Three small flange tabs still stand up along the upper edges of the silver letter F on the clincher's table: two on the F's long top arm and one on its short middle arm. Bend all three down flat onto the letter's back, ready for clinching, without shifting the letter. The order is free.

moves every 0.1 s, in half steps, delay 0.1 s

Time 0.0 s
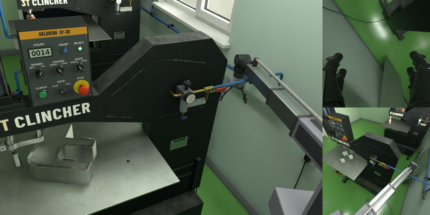C533 R625717610500600500400500508126t518426647i518574647m482574647r482426647e629655585

hold
R494500508505504506500t500506500i500494500m500494500r500506500
R486498522511508516500t500512500i500489500m500489500r500511500
R478496533516510522500t500511500i500489500m500489500r500511500
R468492543519510524500t500509499i500490499m500490499r500510499
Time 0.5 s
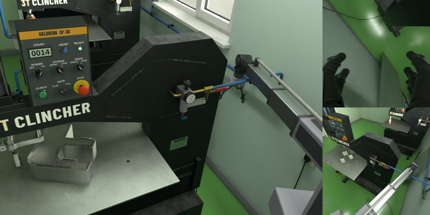C533 R622716614490599507401490513111t518437647i518563647m482563647r482437647e632655585

R461486553523510527500t500506500i500489500m500489500r500511500
R457480558524510528500t500505500i500489500m500489500r500511500
R454476558523512529500t500505500i500488500m500488500r500512500
R455470554524512528500t500507500i500489500m500489500r500511500
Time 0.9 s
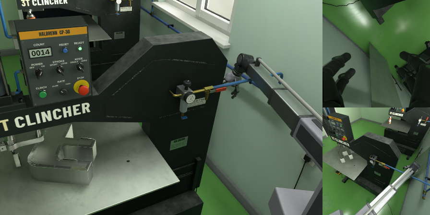C533 R612712627472593525407467517090t518444647i518551647m482551647r482449647e633655587

R456464552526512529500t500508500i500489500m500489500r500511500
R460460545524512528500t500508500i500488500m500488500r500512500
R464458538524512528500t500508500i500488500m500488500r500512500
R467452531524512528500t500509500i500488500m500488500r500512500
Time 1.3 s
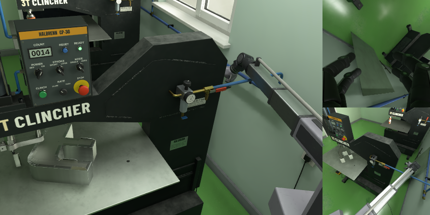C533 R603704638457579545418445517067t518454647i518537647m482537647r482463647e633655586

R473448523524512528500t500509500i500488500m500488500r500512500
R478444516526512529500t500511500i500488500m500488500r500512500
R486440509527512527500t500512500i500487500m500487500r500513500
R492436504527510527500t500512500i500488500m500488500r500512500
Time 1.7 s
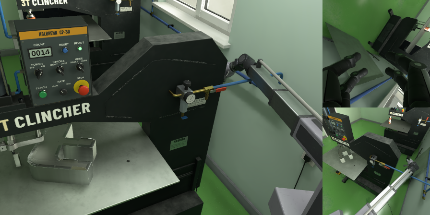C533 R598691642448559562433427512039t518467647i518523647m482523647r482477647e633655580

R501434496526508529500t500512500i500494500m500494500r500506500
R510432490526510529500t500513500i500496500m500496500r500504500
R517430480526510529500t500502499i500496499m500496499r500504499
R523428472526512529500t500508497i500485495m500485495r500515495
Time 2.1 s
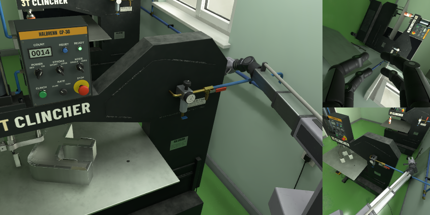C533 R599676641443534575450413501018t518481647i518515647m482515647r482485647e638655570

R528430461523512529500t500503500i500499500m500499500r500501500
R530432453520512530500t500505499i500495498m500495498r500505498
R534434441518514533500t500511496i500488494m500488494r500512494
R537438433515514533500t500499501i500504501m500504501r500496501
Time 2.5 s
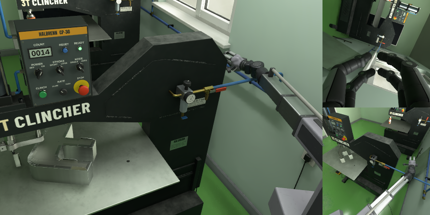C533 R606661631446509584471405491003t518487644i518506644m482507644r482493644e642655554

R539444424512512534500t500498502i500508503m500508503r500492503
R543450415509510534500i500511504
R543458408506508532500
R541464404505504531500
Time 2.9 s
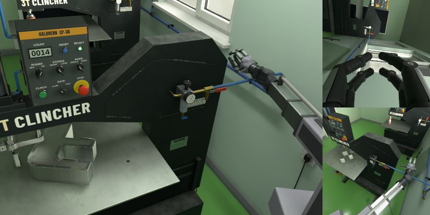C533 R616650613453491588494401487013t518485646i518514646m482514647r482486647e647655534

R538470401503500527500
R536474397502494521500
R527482396501488516500
R521490391500484510500
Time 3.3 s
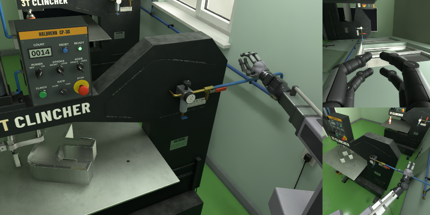C533 R623644590452482586511402486013t518485646i518514646m482514647r482486647e654655512

R508500392496478505500
R498510392493474502500
R484518397488470499500
R470526399485468497500
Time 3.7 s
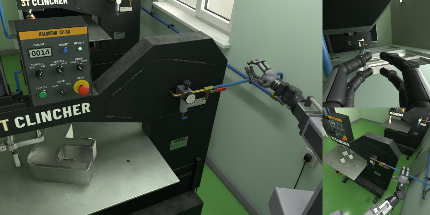C533 R622646566438485577515401493013t518485646i518514646m482514647r482486647e661655494

R460528403484466498500
R448524412483466500500
R436520418483464500500
R428516422483464503500
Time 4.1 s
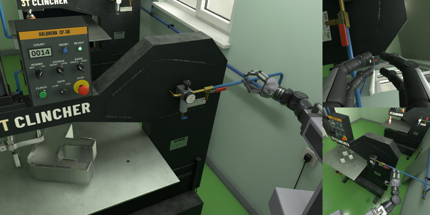C533 R611651546420494560514401509013t518485646i518514646m482514647r482486647e661655484

R422510427484464505500
R417506431484466505500
R414506434482468504500
R410504436481468506500
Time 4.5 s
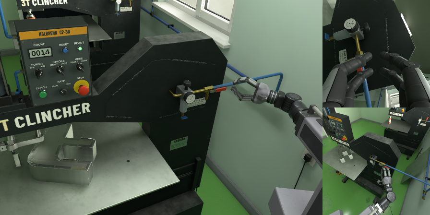C533 R593653530408497539514404525013t518485646i518514646m482514647r482486647e652655481

R408504440478470506500
R407506441475472504500
R407506441473474503500
R406506443473478503500
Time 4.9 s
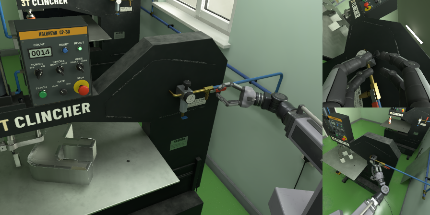C533 R572654516402499519510411545013t518485646i518514646m482514647r482486647e638655480

R406508446473480500500
R405508447473480500500
R403506446471480499500
R405506447474480498500
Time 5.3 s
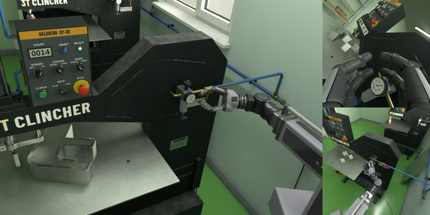C533 R551656503400501504502423564013t518485646i518514646m482514647r482486647e622655478

R402506448474480498500
R404504449475482497500
R405504450475484497500
R404502452475486497500
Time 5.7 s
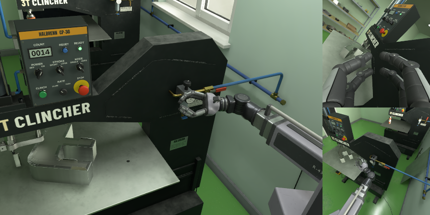C533 R529657491401503490490437577013t518485646i518514646m482514647r482486647e604655476

R401502452476486495500
R400504451476488495500
R398504450475492494500
R400502451476494495500
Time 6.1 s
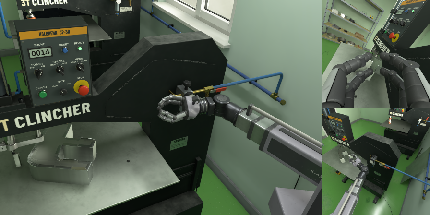C533 R507658480402504481481453586013t518485646i518514646m482514647r482486647e584655473

R400502454478496493500
R397504454478498493500
R397504454478500493500
R397504454478500493500
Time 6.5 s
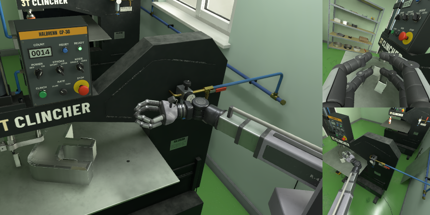C533 R485659470402505479478469593013t518485646i518514646m482514647r482486647e564655467

R398504457479500495500
R395502457479498495500
R399502458482498494500
R402502460484498495500
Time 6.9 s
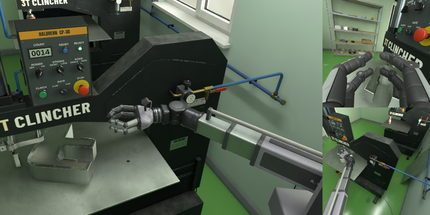C533 R462659460403506477476485596013t518485646i518514646m482514647r482486647e542655461

R410502464485496497500
R422502467488496496500
R437500471491498498500
R457500481496498499500
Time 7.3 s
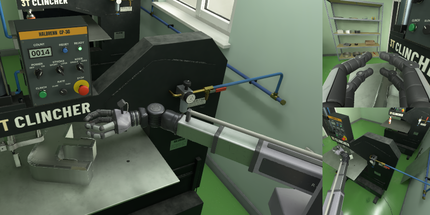C533 R444660453404507474474495596013t518485646i518514646m482514647r482486647e526655457

R475500487
R491500496
hold
hold
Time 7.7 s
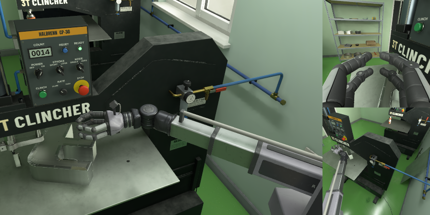C533 R441659451404507473473495596013t518485646i518514646m482514647r482486647e522655456

hold
R500504500
R500512500e500512500
R500526500e500524500
R500538500e500538500
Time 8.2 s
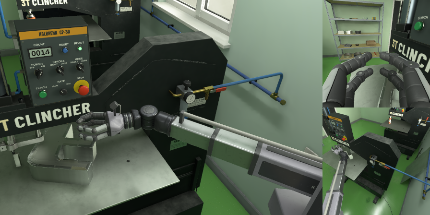C533 R441662451404507473473495596013t518485646i518514646m482514647r482486647e522658456

R500550500e500544500
R500556500e498544499
R500554500e498544499
R500550500e500542500
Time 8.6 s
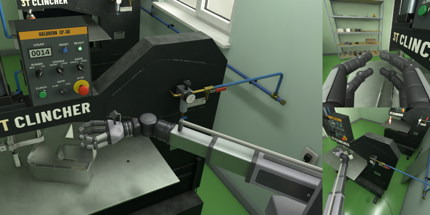C533 R441673451404508473473495596013t518485646i518514646m482514647r482486647e522668456

R500548500e500544500
R500550500e500542500
R500552500e500544500
R500548500e500544500
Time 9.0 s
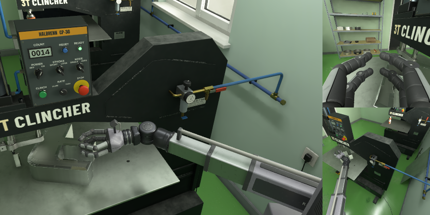C533 R441683451404509473473495596013t518485646i518514646m482514647r482486647e522678456

R500546500e500542500
R500548500e500542500
R500550500e500544500
R500550500e500544500
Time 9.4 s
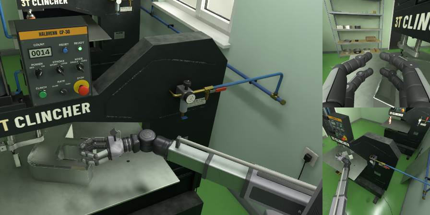C533 R441693451404508473473495596013t518485646i518514646m482514647r482486647e522688456

R500542500e500544500
R500532500e500538500
R500518500499500502500e500522500
hold
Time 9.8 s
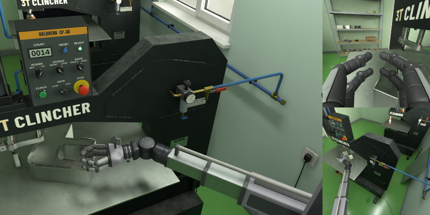C533 R441700451404507473473496596013t518485646i518514646m482514647r482486647e522696456

hold
hold
hold
R481510489496498495500
R465518479493498490500
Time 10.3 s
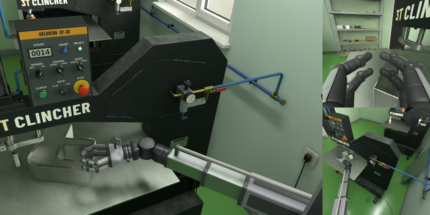C533 R441700451404507473473496596013t518485646i518514646m482514647r482486647e521696456

R470520483494498488500
R491516496494500491500
R498516503494502491500
R495516504494502491500
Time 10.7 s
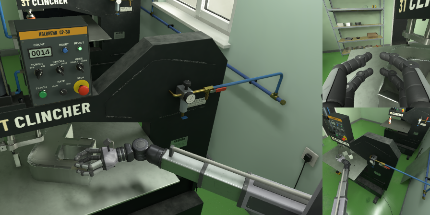C533 R436704448405514472472503596013t518485646i518514646m482514647r482486647e517696455

R494516505496500489500
R494520505496500489500
R492524507494502488500m500503501
R493508502500500500500m500506502
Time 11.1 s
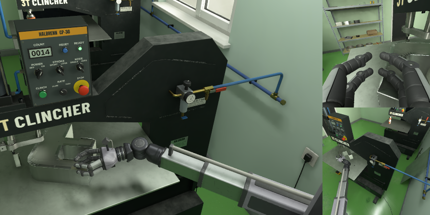C533 R436705449405517473474508596013t518485646i518514646m482510645r482486647e515695456

R493508500
Rm500508503
Rm500509503
Rm500508503
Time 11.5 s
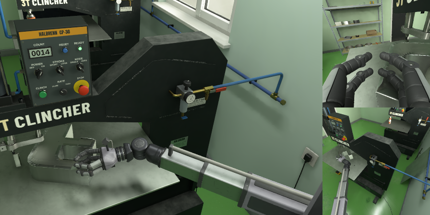C533 R435705449405516473473506596013t518485646i518514646m482511645r482486647e515696455

Rm500509503
R494510501496500495500m500510503
R495512504493500492500m500510504
R495516504494498491500m500511504
R495520504494498491500
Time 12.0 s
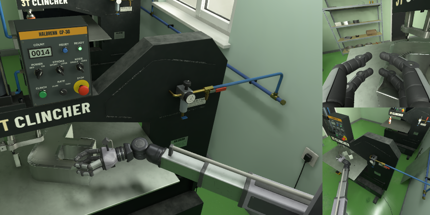C533 R436705450405517473474509596013t518485646i518514646m482513646r482486647e515695456

R494518501494500491500m500511503
R494518501493500492500m500510503
hold
hold
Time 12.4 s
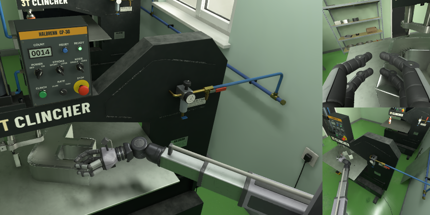C533 R436707450406520472474512596013t518485646i518514646m482514646r482486647e515695456

hold
R501502498500498503500m500510503
R507492498504498508500m500510504
R506486505504498511500
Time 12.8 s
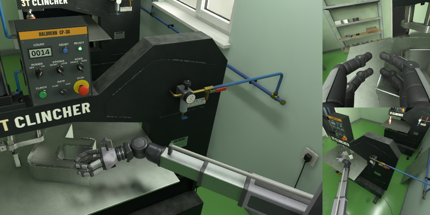C533 R436707450406519472473510596013t518485646i518514646m482517647r482486647e517695456

R506482509503498510500
R503496510499500502500m500495498
R500510507495502494500m500492497
R496516505494502491500m500492497
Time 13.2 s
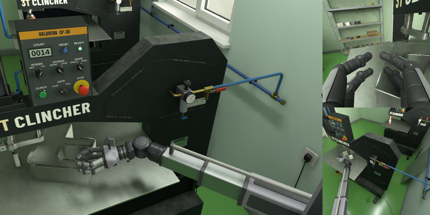C533 R437705451406516471472508596013t518485646i518514646m482521649r482486647e517695458

R494516501494500491500
R494514501494500491500
R496516499496500492500
hold
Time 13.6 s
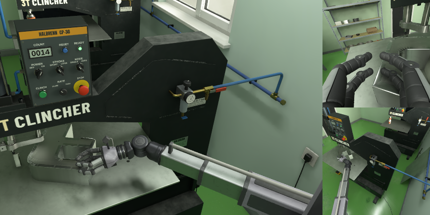C533 R436707452406520472474514596013t518485646i518514646m482515647r482486647e515695459

hold
R501506498503498502500
R502492501506496509500
R492476507505496516500
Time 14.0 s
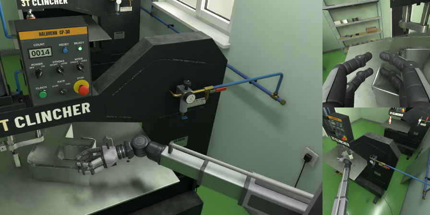C533 R436707452406519472473510596013t518485646i518514646m482514646r482486647e516695459

R481466513506498519500
R458476524501500513500
R441490529495500504500
R449500525494500498500
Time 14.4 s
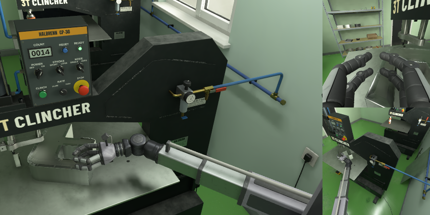C533 R430702456405511471472505596013t518485646i518514646m482514647r482486647e509695463

R468504516495500496500
R487508508496500495500
R496512502495502494500
R498514499496502492500
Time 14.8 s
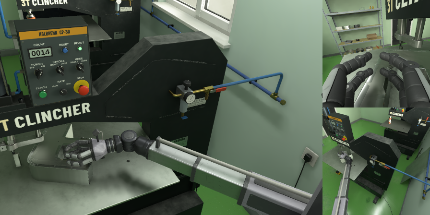C533 R424703459405513471472510595013t518485646i518514646m482514647r482486647e504695466

R495516496496502492500
R494516495497500490500
R492522494499500492500
R493526490502498491500m500502501
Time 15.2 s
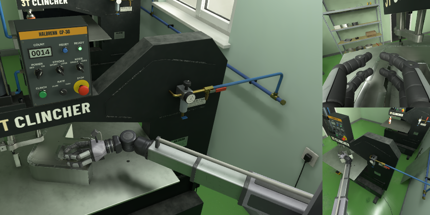C533 R423704459406517472474513596013t518485646i518514646m482513646r482486647e503695465

R492510501500500500500m500504502
Rm500506502
R498496506m500510503
Rm500511503
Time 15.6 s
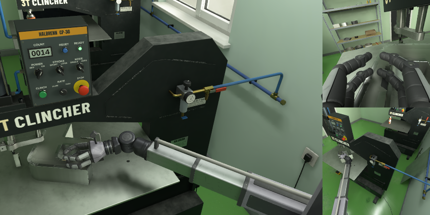C533 R422706459405517472474513596013t518485646i518514646m482509645r482486647e503696465

Rm500510503
Rm500509503
hold
Rm500507502
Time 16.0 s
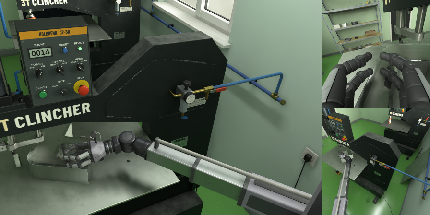C533 R423706459405517472474513596013t518485646i518514646m482515647r482486647e503696465

R498502499500500497500
R498506496501500496500
R499508494502500497500m500505501
R500512493502498497500
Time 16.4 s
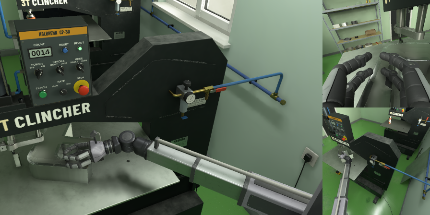C533 R423706459406518472474513596013t518485646i518514646m482517647r482486647e503695464

R500514490502498494500m500503501
R500516490
R499514492499500494500m500500501
Rm500498500
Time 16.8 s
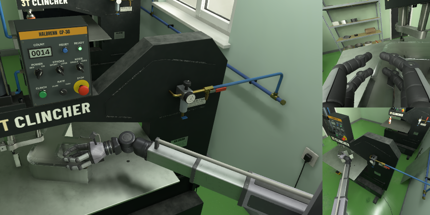C533 R423707457406520472474511596013t518485646i518514646m482521648r482486647e502695463

Rm500496499
Rm500495499
Rm500494499
R501508496497498498500m500494499
R504498495500498503500m500493498
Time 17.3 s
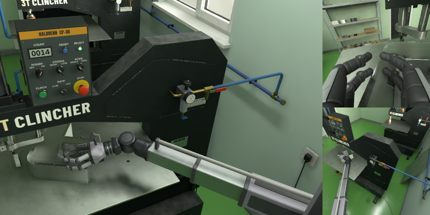C533 R423707457406520473474510596013t518485646i518514646m482520648r482486647e503695463

R504490505501498508500m500492498
R500482520501498508500m500491498
R499484524502498507500m500497499
Rm500501500
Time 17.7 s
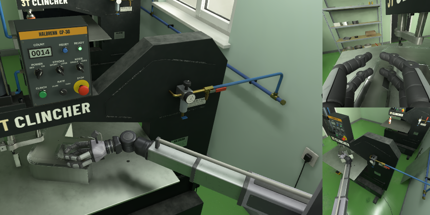C533 R423704460405515471472505596013t518485646i518514646m482512646r482486647e504695466

hold
Rm500502501
hold
R500504500497500498500
R500510500496502492500
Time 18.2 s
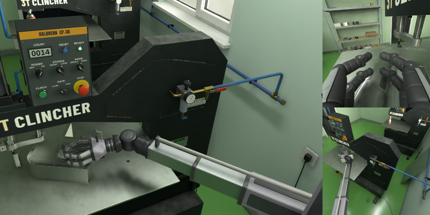C533 R423704460405515471472506596013t518485646i518514646m482515647r482486647e504695467

R500516500494502491500
R497516500496502489500
R494516501494502491500
R493516500497500490500
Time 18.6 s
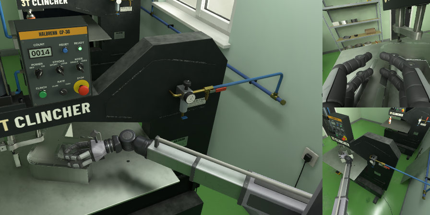C533 R423707461406520472474512596013t518485646i518514646m482514647r482486647e502695466

R494518498498500493500m500501500
R497516498499500494500m500502501
Rm500503501
Rm500504501
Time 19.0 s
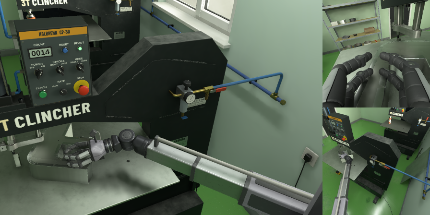C533 R423707461406521473475513596013t518485646i518514646m482513646r482486647e502695466

hold
R500508493501498498500m500505502
R508496486505496506500
R514482495508498513500m500504502
R515468516507502518500
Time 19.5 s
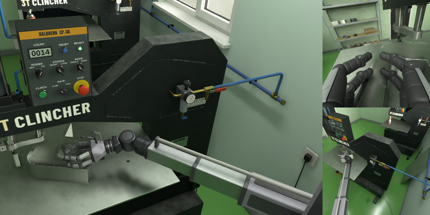C533 R424706460406518472473508596013t518485646i518514646m482517647r482486647e505695465

R517472545505506514500m500499499
R519486569502510507500m500498499
R522494581499514502500m500498499
R523496584496516499500
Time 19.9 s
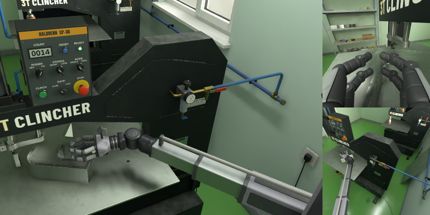C533 R428702471403511478478503598013t518485646i518514646m482516647r482486647e510695473

R521498583496514499500m500499500
R521500583497514500500
R517500567497514498500
R511504546497510498500
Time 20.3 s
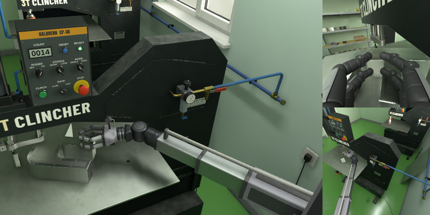C533 R432702489401510489489506599013t518485646i518514646m482515647r482486647e514695483

R505508524497506498500
R501512508495502494500
R499512502493500492500
R496514499493502492500
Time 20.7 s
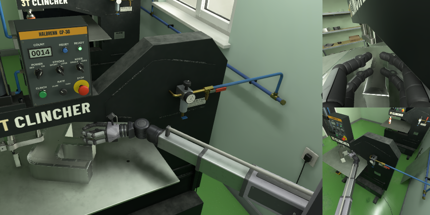C533 R433703494401513492493510599013t518485646i518514646m482515647r482486647e515695485

R492516497494502491500
R493520492497500490500
R493526490500498490500
R493510502500500500500
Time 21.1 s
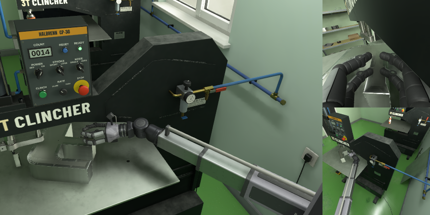C533 R433704494402517493495512599013t518485646i518514646m482515646r482486647e513695484

R492506507497500500500
hold
Rm500507502
hold
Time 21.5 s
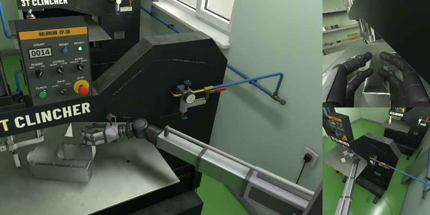C533 R432705494402516493495512599013t518485646i518514646m482511645r482486647e513695485

Rm500507502
R500506497500500497500m500508503
R499508494501500496500m500509503
R500514490500498493500m500509503
R500518490
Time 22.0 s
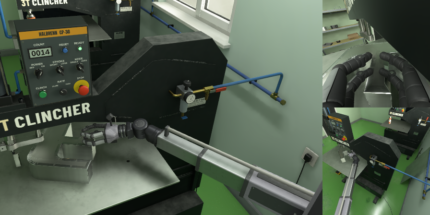C533 R433705494402517493495512599013t518485646i518514646m482514646r482486647e513695484

R501520488499498492500m500507502
R501522488497498490500
R502518491
R501514496498498493500m500503501
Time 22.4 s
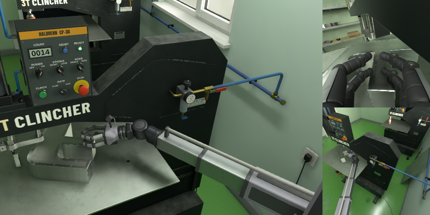C533 R433707491402520492495511599013t518485646i518514646m482518648r482486647e513695482

Rm500501500
hold
Rm500499500
R504506495498500499500
R510498493503498502500m500498499
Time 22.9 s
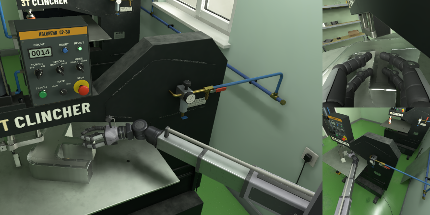C533 R433707491402520492494510599013t518485646i518514646m482519648r482486647e514695482

R509488502504498505500m500496499
R501482518504498508500
R496486522504498505500m500497499
R496496512
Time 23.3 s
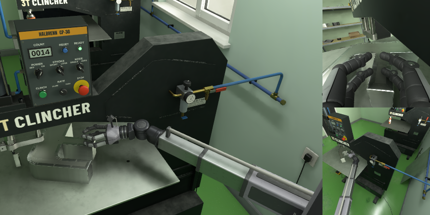C533 R434704493402515491492506600013t518485646i518514646m482516647r482486647e515695485

hold
hold
hold
R501506498497502498500
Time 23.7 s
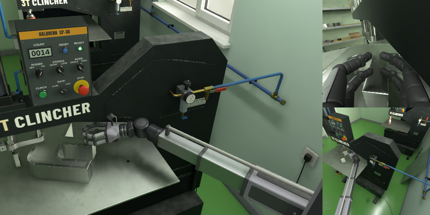C533 R433704494402515491492505600013t518485646i518514646m482515646r482486647e515695485

R501514498495504494500
R500518500493504492500
R497516500493502492500
R494514501493500492500
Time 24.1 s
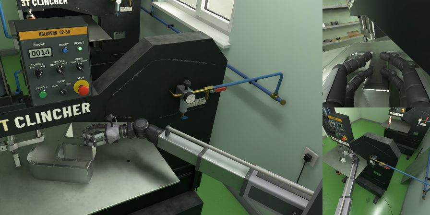C533 R434707494402519493494510599013t518485646i518514646m482515646r482486647e514695484

R494514501494500491500
hold
R495516496m500502501
hold
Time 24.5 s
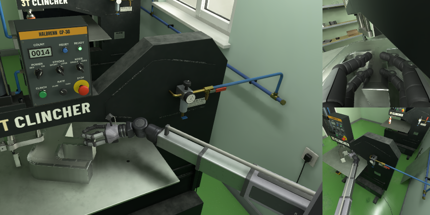C533 R433707494403522493496513599013t518485646i518514646m482513645r482486647e513694485

Rm500503502
R498514496
R498510496498498499500m500503502
R500506497502498501500m500504502
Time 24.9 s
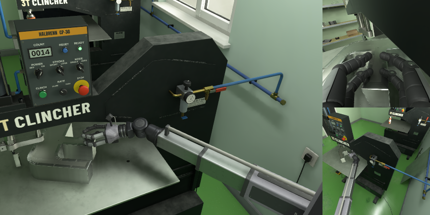C533 R433707494402521493496512599013t518485646i518514646m482514646r482486647e513695485

R501506496
R500506493498498499500
R502506491
R503506490
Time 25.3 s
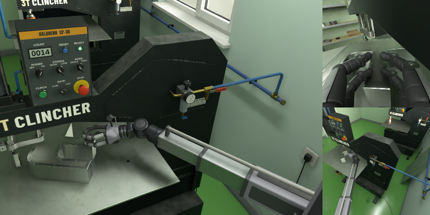C533 R434707493402520493495511599013t518485646i518514646m482517648r482486647e514695484

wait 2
Rm500497499
Rm500496499
Rm500495498
R502500497502498501500m500494498
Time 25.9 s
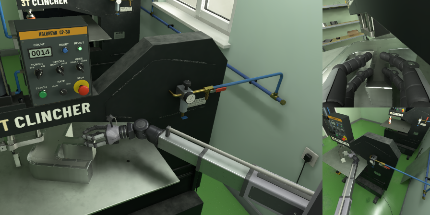C533 R434707493402520493495511599013t518485646i518514646m482519648r482486647e515695483

R508492496505498506500
R521476498508498513500m500494498
R533464499510498520500m500498499
R524474501m500501500
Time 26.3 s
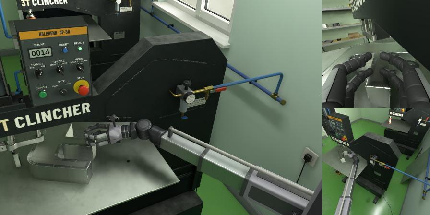C533 R438702492401512492492504600013t518485646i518514646m482513646r482486647e519695483

R509490502502500504500
hold
hold
R544486505507500508500t500497500i500505500m500504500r500497500
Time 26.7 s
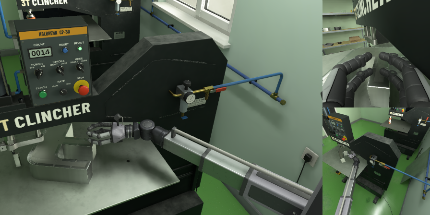C533 R439700492401509492493505600012t518485646i518513646m482514646r482486647e521695482

R586474509511500513500t500492500i500513500m500509500r500491500
R613472519512500511500t500487500i500526501m500514500r500486500
R598490512508498506500t500487500m500514501r500486500
R565498506i500509500
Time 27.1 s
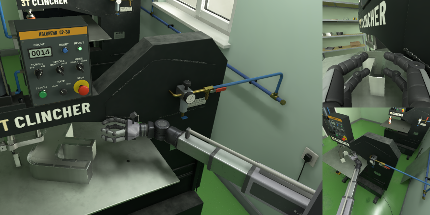C533 R458695494400500492492499600041t518473647i518530646m482527646r482474647e539695483

R549494501500500503500
R522498501i500499500
hold
hold
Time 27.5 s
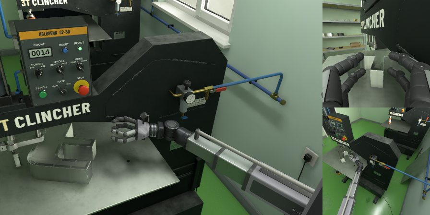C533 R465694494400499492492499600047t518469647i518532646m482531647r482469647e545695483

hold
R500500500
hold
hold
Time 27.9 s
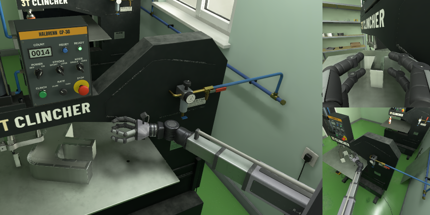C533 R465694494400499492492499600047t518469647i518532646m482531647r482469647e545695483

hold
hold
hold
hold
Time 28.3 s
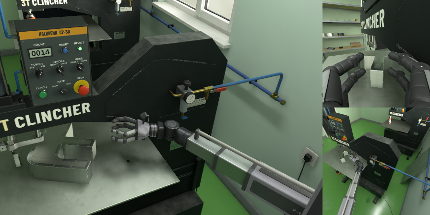C533 R465694494400499492492499600047t518469647i518532646m482531647r482469647e545695483

done
